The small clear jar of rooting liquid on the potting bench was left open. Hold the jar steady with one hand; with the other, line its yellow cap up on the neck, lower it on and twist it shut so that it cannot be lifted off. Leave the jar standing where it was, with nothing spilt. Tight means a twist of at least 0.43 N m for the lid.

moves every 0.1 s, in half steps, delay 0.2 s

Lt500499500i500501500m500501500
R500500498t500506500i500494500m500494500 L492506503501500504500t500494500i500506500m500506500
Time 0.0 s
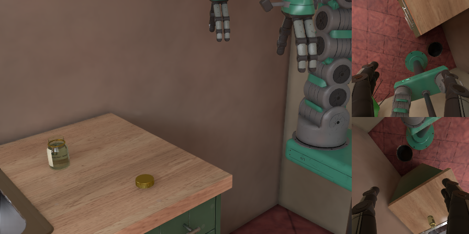C522 R528559564500600500514500401126t500425646i512574647m488574647e589491577 L562557474500600500486500599126t500575645i512426647m488426647e625493476

R497500496500498500500t500512500i500489500m500489500 L481514507499500508500t500488500i500512500m500512500
R495500493i500489500m500489500 L462528514497500517500t500488500i500512500m500512500
R492502489500496500500t500510499i500490499m500490499 L441544522497502529500t500490500i500511500m500511500
R491502485500492500500t500507500i500489500m500489500 L425554527496502537500t500493500i500511500m500511500
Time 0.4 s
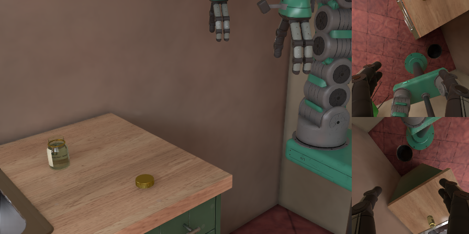C522 R528559563500600500515500401111t500435646i512564647m488564647e589491576 L558560476494600499486500599111t500565646i512437647m488437647e625494477

R488502480500490500500t500506500i500489500m500489500 L419558528496502539500t500495500i500511500m500511500
R484502474500490500500t500505500i500488500m500488500 L414560529497502541500t500495500i500504500m500504500
R481504471500488500500t500506500i500489500m500489500 L414560529497502543500t500494500i500504500m500504500
R478504465500486500500t500507500i500490500m500490500 L412562529497502543500t500499500i500503500m500503500
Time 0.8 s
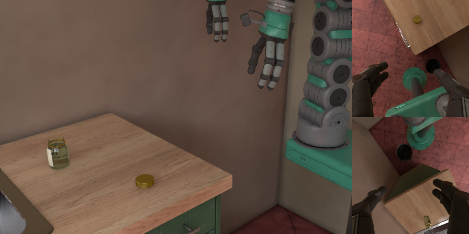C522 R525559559500600500521500402091t500443646i512551647m488551647e586491574 L541572481469595497488499599092t500557646i512448647m488448647e625498483

R475504462500484500500t500508500i500495500m500495500 L413560527497502543500t500489501i500513500m500513500
R470504456498480500500t500509500i500496500m500496500 L409558527495502543500t500499500i500501500m500501500
R468506453498478502500t500509500 L411560527495502543500t500494500i500504500m500504500
R467510449500478502500t500502500i500495500m500495500 L409558527497502543500t500501499i500495500m500495500
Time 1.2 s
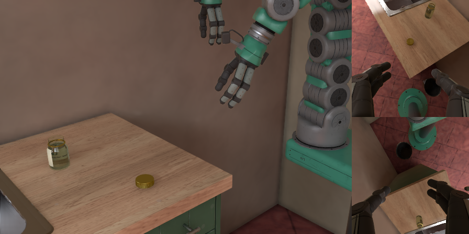C522 R520560551501600500533500406074t500451646i512543647m488543647e579492569 L521584487443582495489499599077t500550647i512455647m488455647e621507491

R464512443500476500500t500512499i500486498m500486498 L409558525497502543500
R461514438500474500500t500501500i500499500m500499500 L409556525497502543500
R459516434498472500500t500509499i500496500m500496500 L409556525495502543500
R454520431498470500500t500497500i500507501m500507501 L405556524495502543500
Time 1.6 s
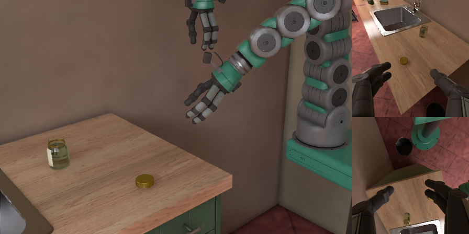C522 R512563539500600501549500413056t500461645i512534646m488534646e570494561 L501596493422562493491499600082t500550646i512451647m488451647e610520500

R451524427500468500500i500505500m500505500 L402552522497502543500
R453528425500466502500 L404554522497502541500e430634568
R451532423498464502500 L402550522495502541500e435648562
R451536423498464500500 L403552524496502537500e433646534
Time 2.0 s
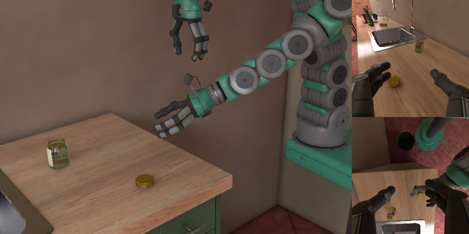C522 R502568523501600501568500427064t500458645i512540647m488540647e559498549 L481606497407537492491500600083t500551646i512451647m488451647e595543513

R453542425498466500500 L404550522499502531500
R456544430498466502500 L406544522500504524500
R459544436498468502500 L410544517499502516500
R462550441500468500500 L410536517500502510500
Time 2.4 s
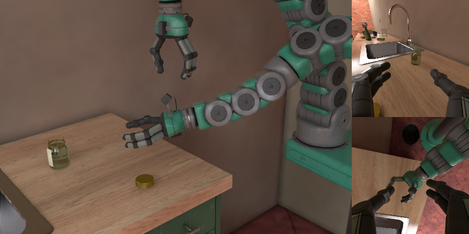C522 R492576507500600500585500447066t500458645i512541647m488541647e548506536 L460616502402517493493500600083t500551646i512451647m488451647e580568515

R464556441500468500500 L408532517
R462564441500466500500 L407530514
R464568443498466500500 L418528510
R467574449498464502500 L432520507
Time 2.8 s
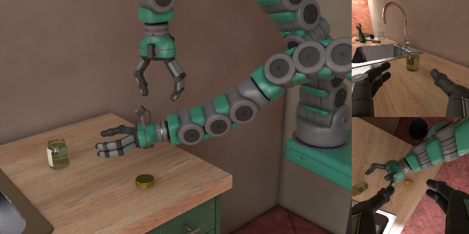C522 R484588495501600501595500469066t500458645i512541647m488541647e538515525 L441623506401513493493500600083t500551646i512451647m488451647e562578506

R470582454498464502500 L452510506
R475584460498464500500 L472510503
R478586467498466500500
R481586473500468502500 L496502499
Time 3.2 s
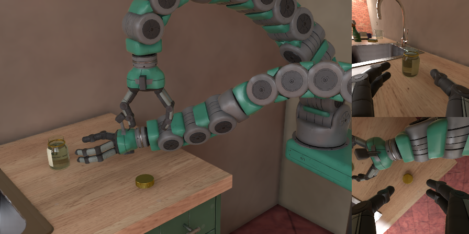C522 R478605484501600500600499495066t500458645i512541647m488541647e531526516 L430626507401513493493500600083t500551646i512451647m488451647e553585502

R488574480500472502500
R491560485498478502500
R497542492498484500500 L500500500
R500524498500490500500
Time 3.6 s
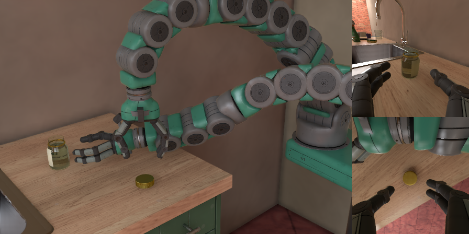C522 R474621480500600500599500515066t500458645i512541647m488541647e526534512 L430626507401512494494500600083t500551646i512451647m488451647e553586501

R498510498
hold
R500500500
hold
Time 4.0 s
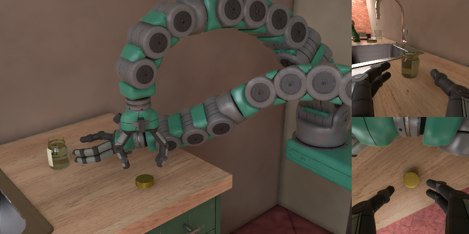C522 R474624479500600500598500520066t500458645i512541647m488541647e525536511 L430626507401512494494500600083t500551646i512451647m488451647e553586501

R500504500t500503500i500497500m500497500
R500520500t500506500i500496500m500496500
R500536502t500517498i500487499m500487499
R500548502t500504500i500497500m500497500
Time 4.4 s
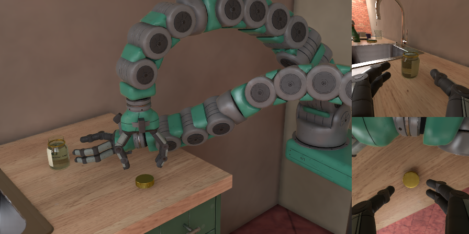C522 R474626479500600500598500520062t500460646i512539647m488539647e525537511 L430626507401512494494500600083t500551646i512451647m488451647e553586501

R500550502t500497500i500501500m500501500
R502540502
R502524502
hold
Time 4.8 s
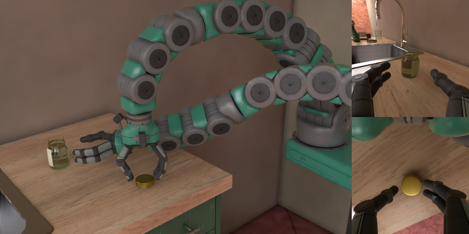C522 R474635480500600500598500520056t500463645i512536646m488536646e523541511 L430626507401512494494500600083t500551646i512451647m488451647e553586501

R500502500
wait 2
Rt500503500i500497500m500497500
Rt500505500i500495500m500495500
hold
Rt500505500i500495500m500495500
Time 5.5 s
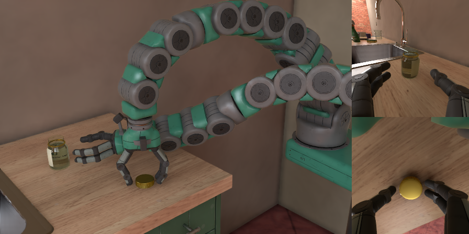C522 R474636480500600500598500520057t500462645i512536646m488536646e523541511 L430626507401512494494500600083t500551646i512451647m488451647e553586501

Rt500505500i500495500m500495500
Rt500505500i500495500m500495500
Rt500505500i500495500m500495500
Rt500502500i500495500m500495500
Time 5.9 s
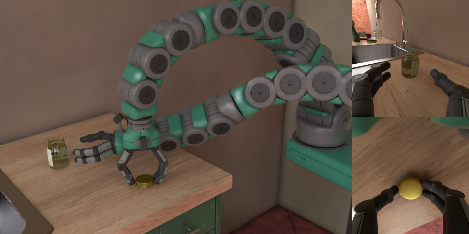C522 R474636480500600500598500520045t500468645i512531646m488531647e523541511 L430626507401512494494500600083t500551646i512451647m488451647e553586501

Rt500501500i500499500m500499500
Rt500515496i500490498m500490498
Rt500528490i500481494m500481494
Rt500535485i500474491m500474491
Rt500532486i500473491
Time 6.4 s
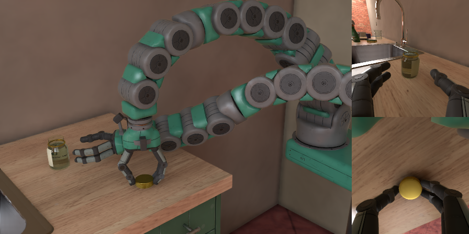C522 R474636480500600500598500520040t500471645i512529647m488528647e523541511 L430626507401512494494500600083t500551646i512451647m488451647e553586501

Rt500532485i500472490m500473490
Rt500532486
hold
hold
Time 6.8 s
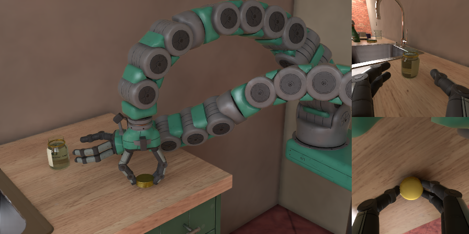C522 R474636480500600500598500520037t500473645i512528646m488527646e523541511 L430626507401512494494500600083t500551646i512451647m488451647e553586501

R500488500500502500500 L490504502t500495500i500502500m500502500
R498472500500508500500 L480508501t500493500i500504500m500504500
R496450503500514500500 L469512497t500494500
R497434505500518500500 L459512497t500498500i500504500m500504500
R493424507500520500500 L455508497i500504500m500504500
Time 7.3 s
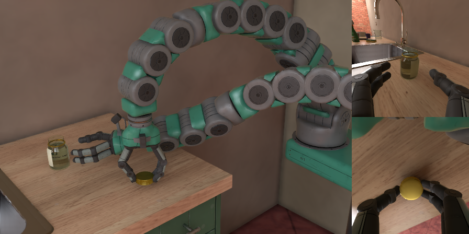C522 R474632480500600500599500516037t500473645i512528646m488527646e524538511 L427628507401513494493500600076t500546646i512453647m488453647e550589500

R489424510500522500500 L457510497
R486436513500518500500 L461506498
R487454516500514498500 L469502499t500487499i500511499m500511499
R485472517500510500500 L480504499t500497500i500502500m500502500
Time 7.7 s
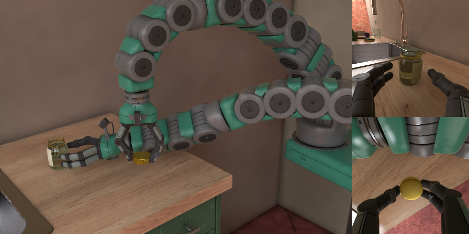C522 R472617481499600500600501501037t500473645i512528646m488527646e526533513 L418630506401513494493500600072t500545646i512456647m488456647e543597499

R486490514500508500500 L488502498t500501500i500499500m500499500
hold
hold
L500498500
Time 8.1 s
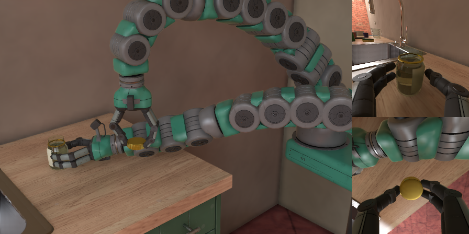C522 R470612485500600500600500494037t500473645i512528646m488527646e524532515 L414631506401513494493500600065t500542646i512459647m488459647e542601500

hold
Lt500497500i500503500m500503500
Lt500495500i500505500m500505500
hold
Lt500495500i500505500m500505500
Lt500495500i500505500m500505500
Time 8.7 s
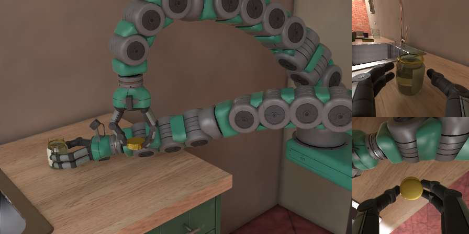C522 R470612485500600500600500494037t500473645i512528646m488527646e524532515 L414630506401512494494500600063t500541646i512461647m488461647e542601500

Lt500495500i500505500m500505500
Lt500495500i500505500m500505500
Lt500495500i500505500m500501500
Lt500494499i500505499m500505499
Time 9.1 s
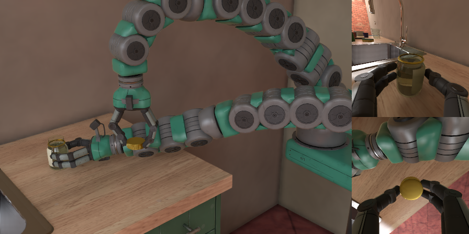C522 R470612485500600500600500494037t500473645i512528646m488527646e524532515 L414630506401512494494500600054t500536646i512465647m488465647e542601500

Lt500480495i500515497m500515497
Lt500468489i500524493m500525493
Lt500465486i500527492m500527492
Lt500465486i500528491m500529491
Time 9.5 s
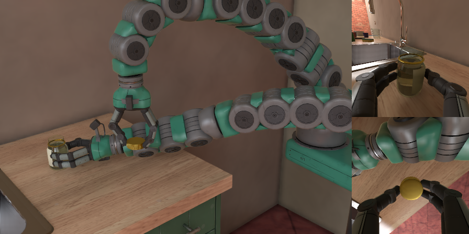C522 R470612485500600500600500494037t500473645i512528646m488527646e524532515 L414630506401512494494500600050t500534646i512467647m488467647e542601500

hold
hold
L506496501
L513494504500502500500
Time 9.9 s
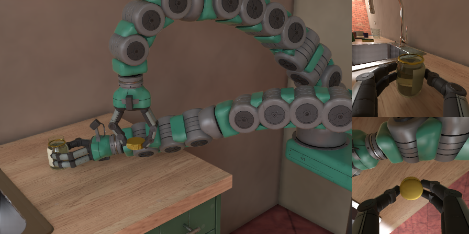C522 R470612485500600500600500494037t500473645i512528646m488527646e524532515 L414630506401512494494500600048t500533645i512467646m488467646e542601500

L526494510500504500500
R498500502 L540498511500506500500
R494500503 L551498514500508500500
R491500506 L557500513500510500500
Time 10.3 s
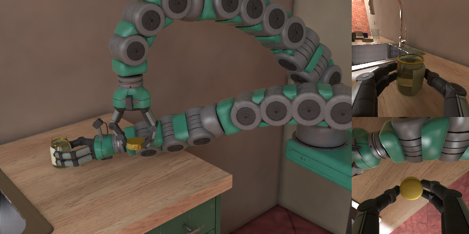C522 R470612485500600500600500494037t500473645i512528646m488527646e524532515 L418630507401512496495500600048t500533645i512467646m488467646e545596498

R481500509 L560496516500512500500
R470500515 L560502516500510500500
R457498521 L558498517500510500500
R450498531 L556498517500510500500
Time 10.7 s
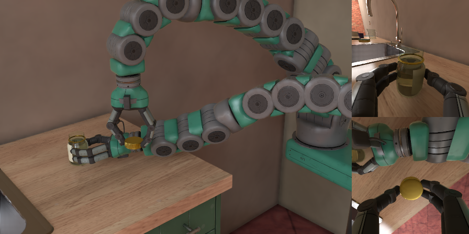C522 R467612486500600500600500494037t500473645i512528646m488527646e521534515 L430630510401512502502500600048t500533645i512467646m488467646e555590497

R448500539 L549502512500508500500
R445502546 L538500512500506500500e532492511
R446502552e458528525 L526502508502506500500e520492511
R453502557e458520538 L515500506
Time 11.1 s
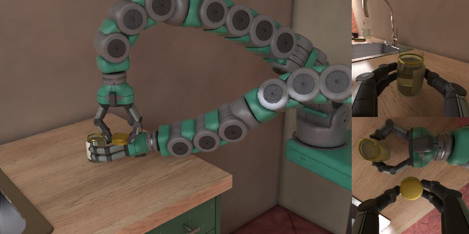C522 R456612493500600500600500494037t500473645i512528646m488527646e513541517 L441630514401512508508500600048t500533645i512467646m488467646e564588499

R457502560e463516543
R465500559e470512541 L500500502
R474500553e478506538
R481502546e484502537 L500500500
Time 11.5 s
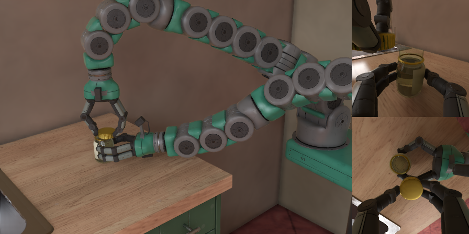C522 R446612505500600500600500494037t500473645i512528646m488527646e505545525 L444630514401512511511500599048t500533645i512467646m488467646e565587500

R489502530e490500526
R495502519
L500500500
hold
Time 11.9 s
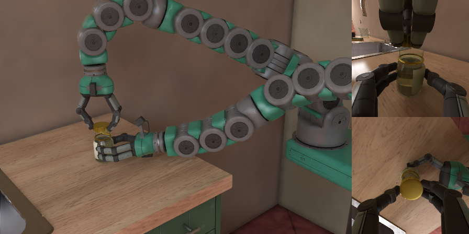C522 R443612514500600500600500494037t500473645i512528646m488527646e503545531 L444630514401512511511500599048t500533645i512467646m488467646e565587499

hold
hold
R500502500
R500506500
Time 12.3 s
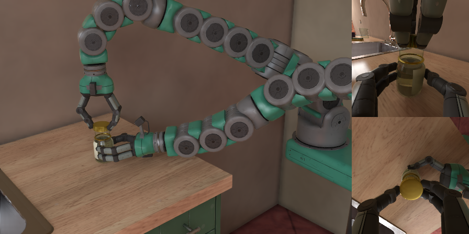C522 R443612514500600500600500494037t500473645i512528646m488527646e503545531 L444630515401512511511500599048t500533645i512467646m488467646e565587500

R500508500500506500500
R500508500500512500500
R500508500500524500500
R500508500500532500500
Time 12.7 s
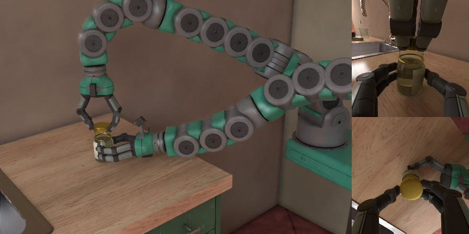C522 R443614514500600500600500491037t500473645i512528646m488527646e503545531 L444630514401512511511500599048t500533645i512467646m488467646e565587500

R498508500500536500500
R498508500500536500500
R500508500500532500500
R500506500500526500500t500531487i500471489m500472490
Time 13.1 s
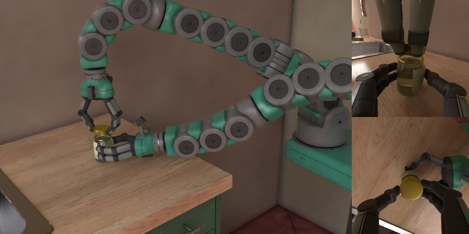C522 R442615514500600500595500468037t500473645i512528646m488527646e503546531 L444630515401512511511500599048t500533645i512467646m488467646e565587500

R500506500500514500500
R500506500
hold
hold
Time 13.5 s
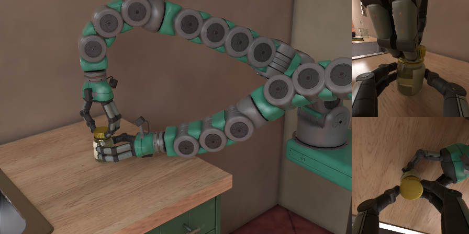C522 R443617514500600500589499454037t500473645i512528646m488527646e503546531 L444630514401512511511500599048t500533645i512467646m488467646e565587499

R500504500500526502500
R500504502500554502500
R500504502500580500500
R500504502500600500500
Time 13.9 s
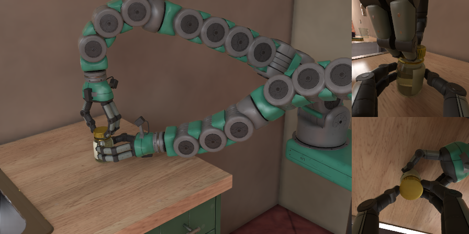C522 R443617514500600500582500443037t500473645i512528646m488527646e503546531 L444630514401512511511499599048t500533645i512467646m488467646e565587499

R502504502502610500500
R502504502502614500500
R502504500500614500500e505516481
R502504502500612500500
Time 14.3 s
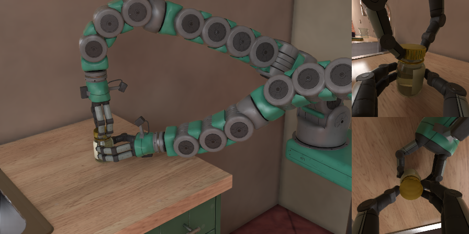C522 R443617515500600500524500403037t500473645i512528646m488527646e504547529 L444630515401512511511500599048t500533645i512467646m488467646e565587499

R502504500502610500500e503516483
R500504500502606500500e502508489
R502504500502602500500e501502496
R502504500500600500500e501504496 L500500500
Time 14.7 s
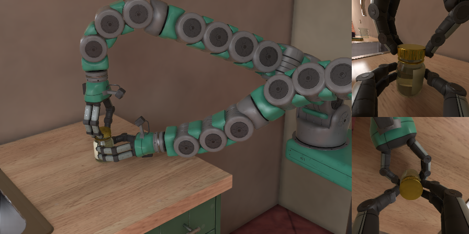C522 R443617515500600500446500416037t500473645i512528646m488527646e505550526 L444630515401512511511500599048t500533645i512467646m488467646e565587500

R502504500500602500500e500502498
R502504500500604500500e499506496
R502504500500602500500e500502498
R502504498500602500500e498500500
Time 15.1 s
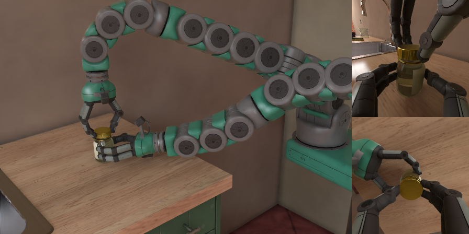C522 R443617515500600500403500474037t500473645i512528646m488527646e505550526 L444630515401512511511500599048t500533645i512467646m488467646e565587500

R500504498500602498500e498500498
R500502498500602498500e496500501
R500502498500602500500e497504496
R500504498500602500500e497504496
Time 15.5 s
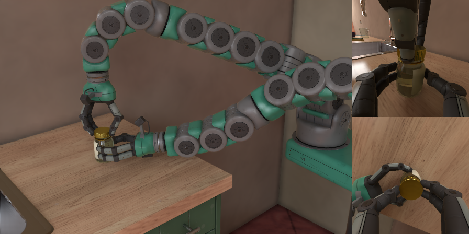C522 R444617515500600500412500547037t500473645i512528646m488527646e505550526 L444630515401512511511500599048t500533645i512467646m488467646e566587500

R500502498500602500500e496498503
R500502498500600498500e494486515
R498502498500596500500e493484519
R498502498498586500500e496490513
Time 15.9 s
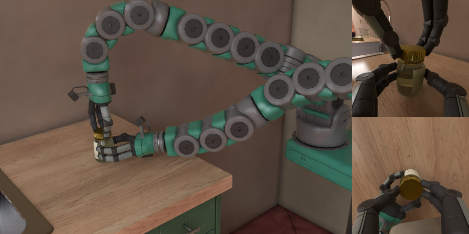C522 R443617514500600500467499594037t500473645i512528646m488527646e505549526 L444630515401512511511500599048t500533645i512467646m488467646e565587500

R500502498498574500500e497494509
R500502500498560500500e497498505
R500502500498548500500e498504500 L500500502
R500502498498538500500e500506498
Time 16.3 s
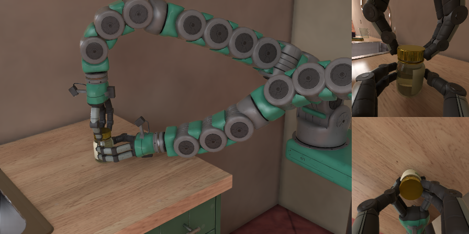C522 R443617514500600501526499597037t500473645i512528646m488527646e504547528 L444630514401512511511500599048t500533645i512467646m488467646e565587499

R500502498500530500500e500504498
R500502500500522500500e500504498
R500502500498516500500e500502500
R500502498498512500500e500500502
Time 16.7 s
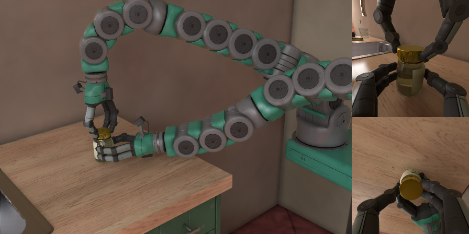C522 R443617514500600501550499587037t500473645i512528646m488527646e504548527 L444630515401512511511500599048t500532645i512467646m488467647e565587499

R500502498500512500500e499496504
R500502500500512500500
R500502502498510500500
R500502500498508500500i500473491 Lt500468488i500530491
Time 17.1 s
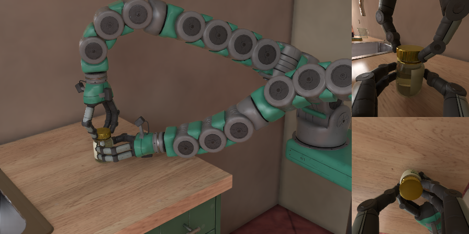C522 R443617514500600501556499583037t500472645i512527646m488527646e504548527 L444630515401512512512500599048t500531644i512466647m488466647e565588498

R500500500500500500500 L500500500500500500500
hold
hold
hold
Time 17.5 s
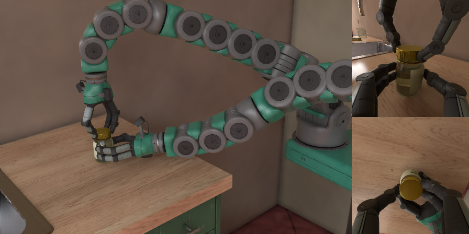C522 R443617514500600501556499583037t500472645i512527646m488527646e504548528 L444630515402512514514500599048t500531644i512466647m488466647e566588496

hold
R500500500
R500498500500508500500
R500496500500512500500
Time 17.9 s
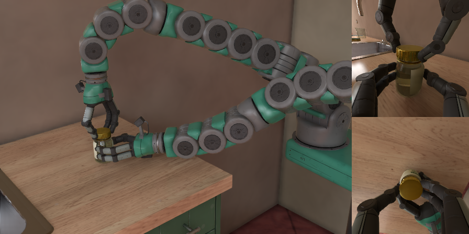C522 R443617514500600501556500583037t500472645i512527646m488527646e504548528 L444630515402512514514500599048t500531644i512466647m488465647e566588497

R500494500498512500500
R500492500
hold
hold
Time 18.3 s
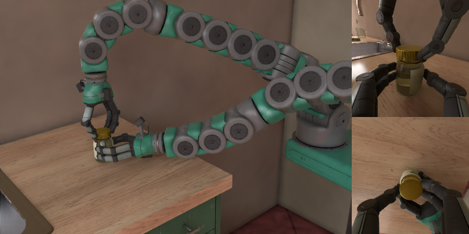C522 R443617514500600500560500580038t500472645i512527646m488527646e504548528 L444630515402512514514500599048t500531644i512466647m488465647e566588496

hold
R498498500500502500500t500517495i500486496m500486496
R500502500t500500499i500499500m500499500 Li500531490m500532490
R500502500t500499500i500501500m500501500
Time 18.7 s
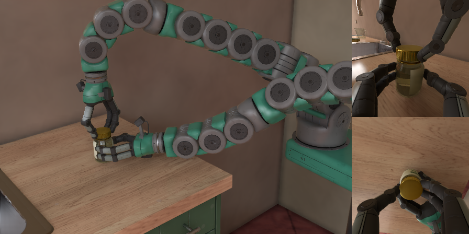C522 R443617514500600500560500580038t500472645i512527646m488527646e504548527 L444630515402512514514500599048t500531644i512466647m488465647e566588496

Rt500499500i500502500m500501500
Rt500499500i500502500m500502500
R500500500t500499500i500502500m500502500
R502492502t500492500i500509500m500509500
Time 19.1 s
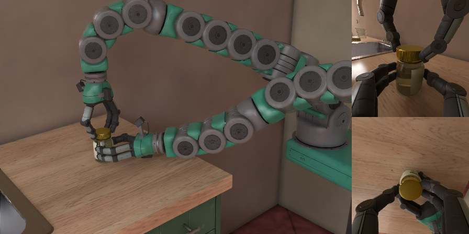C522 R443617514500600500560500580043t500469645i512530646m488529647e504548528 L444630514402512513513500599048t500532644i512466647m488466647e565588497

R503480508t500489500i500513500m500510500
R510466525t500491500i500509500
R515458542i500504500 L500498500
R521460555 L494496499
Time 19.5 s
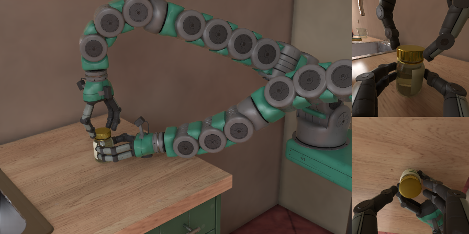C522 R443615515500600500560500580059t500461645i512539646m488537647e505545529 L444630515402512512512500599048t500532645i512467647m488466647e565588498

R522466561i500499500 L485494496500498500500
R521472565 L472494492500494500500
R523474565 L460496490500492500500
R519482556 L451500488500490500500
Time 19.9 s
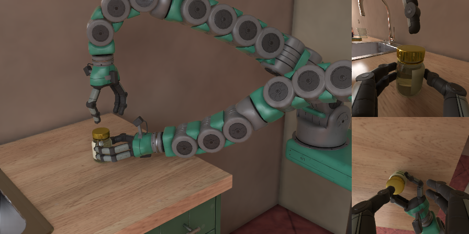C522 R448607527500600500560500580064t500459645i512540646m488540647e510536539 L442630514401512511511500599048t500532645i512467647m488466647e562587497

R515486544 L445500485500488500500
R509490531 L440498484500488500500
R505494519 L440502482500488500500
L442502483500488500500
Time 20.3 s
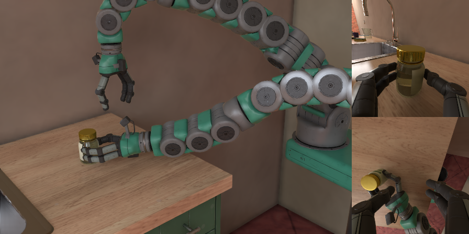C522 R452603538500600500560500580064t500459645i512540646m488540647e514530547 L431629511401512504504500600048t500532645i512467647m488466647e552590497

R500500502 L445498485500488500500
L453504488500488500500
L462498490500490502500
L474504492
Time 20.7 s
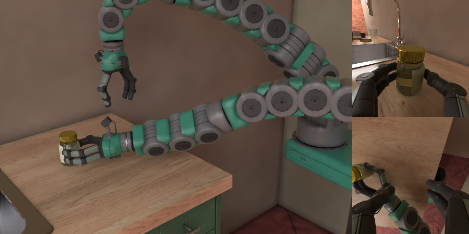C522 R452603540500600500560500580064t500459645i512540646m488540647e514530548 L419630507401513496496500600048t500532645i512467647m488466647e544596500

L485504496
L494502501500498500500
hold
hold
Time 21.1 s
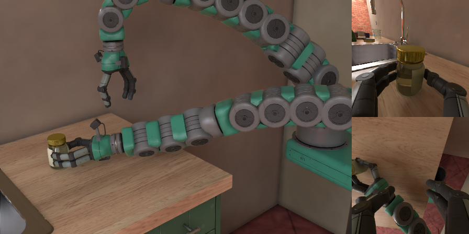C522 R452603540500600500560500580064t500459645i512540646m488540647e514530548 L414630506401512493492500600048t500532645i512467647m488466647e542601502

R500500500
L500500500t500475493i500523494m500523494
Lt500491499i500508499m500508499
Lt500501500i500499500m500499500
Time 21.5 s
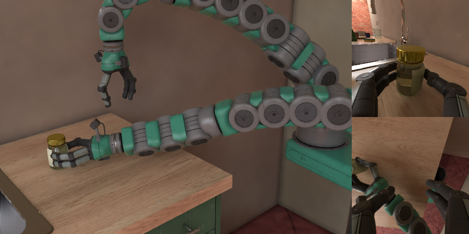C522 R452603540500600500560500580064t500459645i512540646m488540647e514530548 L414630506401512492491500600048t500532645i512467647m488466647e542601502

hold
Lt500501499i500498500m500498500
Lt500501499i500498500m500498500
Lt500505500i500494500m500494500
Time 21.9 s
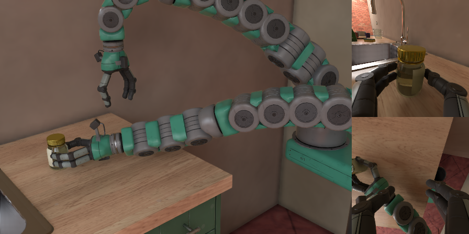C522 R452603540500600500560500580064t500459645i512540646m488540647e514530548 L414630506401512492491500600053t500535645i512465647m488465647e542601502

Lt500509501i500492500m500492500
Li500494500m500494500
Lt500505501m500497500
L502500500t500501500
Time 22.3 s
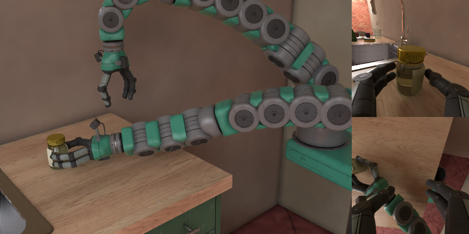C522 R452602540500600500560500580064t500459645i512540646m488540647e514530548 L414630506401512492491500600065t500541645i512459647m488459647e542601502

L512498500
L527496502
L551490502
L571482500
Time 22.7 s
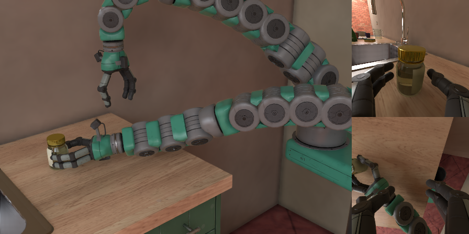C522 R452603540500600500560500580064t500459645i512540646m488540647e514530548 L415630506401512492492500600069t500543646i512458647m488457647e543598501

L583478496
L580474493
L567472491
L553474489
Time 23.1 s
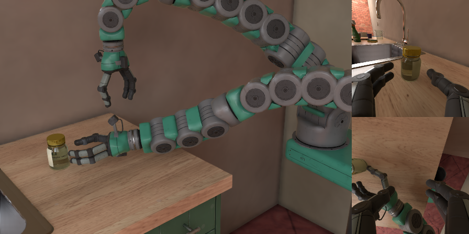C522 R452602540500600500560500580064t500459645i512540646m488540647e514530548 L431626506401511492492500600069t500543646i512458647m488457647e554583503

L535480490
L521486494
L508492499
hold
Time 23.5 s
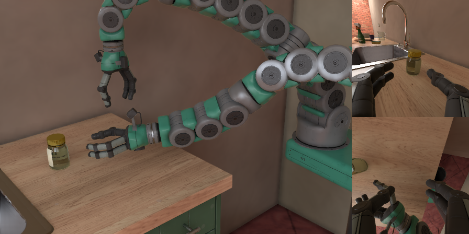C522 R452603540500600500560500580064t500459645i512540646m488540647e514530548 L441621504401512492492500600069t500543646i512458647m488457647e561576505

hold
L500500500
hold
hold
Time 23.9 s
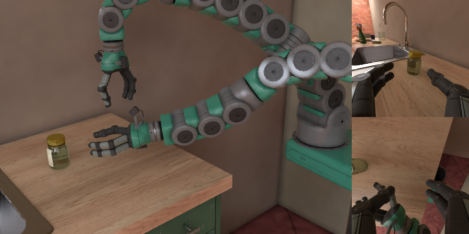C522 R452603540500600500560500580064t500459645i512540646m488540647e514530548 L441621504401512492492500600069t500543646i512458647m488457647e561575505

hold
hold
hold
hold
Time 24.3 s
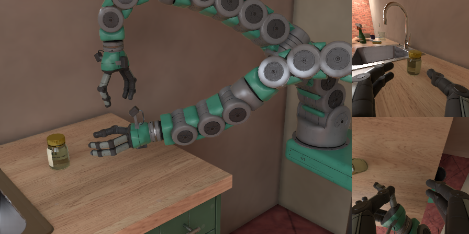C522 R452602540500600500560500580064t500459645i512540646m488540647e514530548 L441621504401512492492500600069t500543646i512458647m488457647e561575505

hold
hold
hold
hold
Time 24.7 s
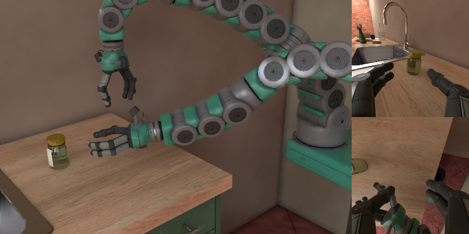C522 R452602540500600500560500580064t500459645i512540646m488540647e514530548 L441621504401512492492500600069t500543646i512458647m488457647e561575505

hold
hold
hold
hold
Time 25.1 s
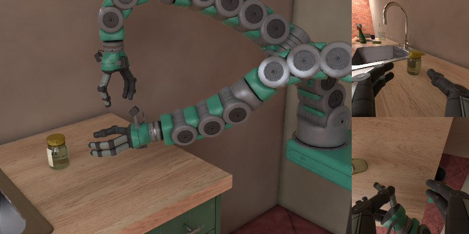C522 R452603540500600500560500580064t500459645i512540646m488540647e514530548 L441621504401512492492500600069t500543646i512458647m488457647e561575505

done
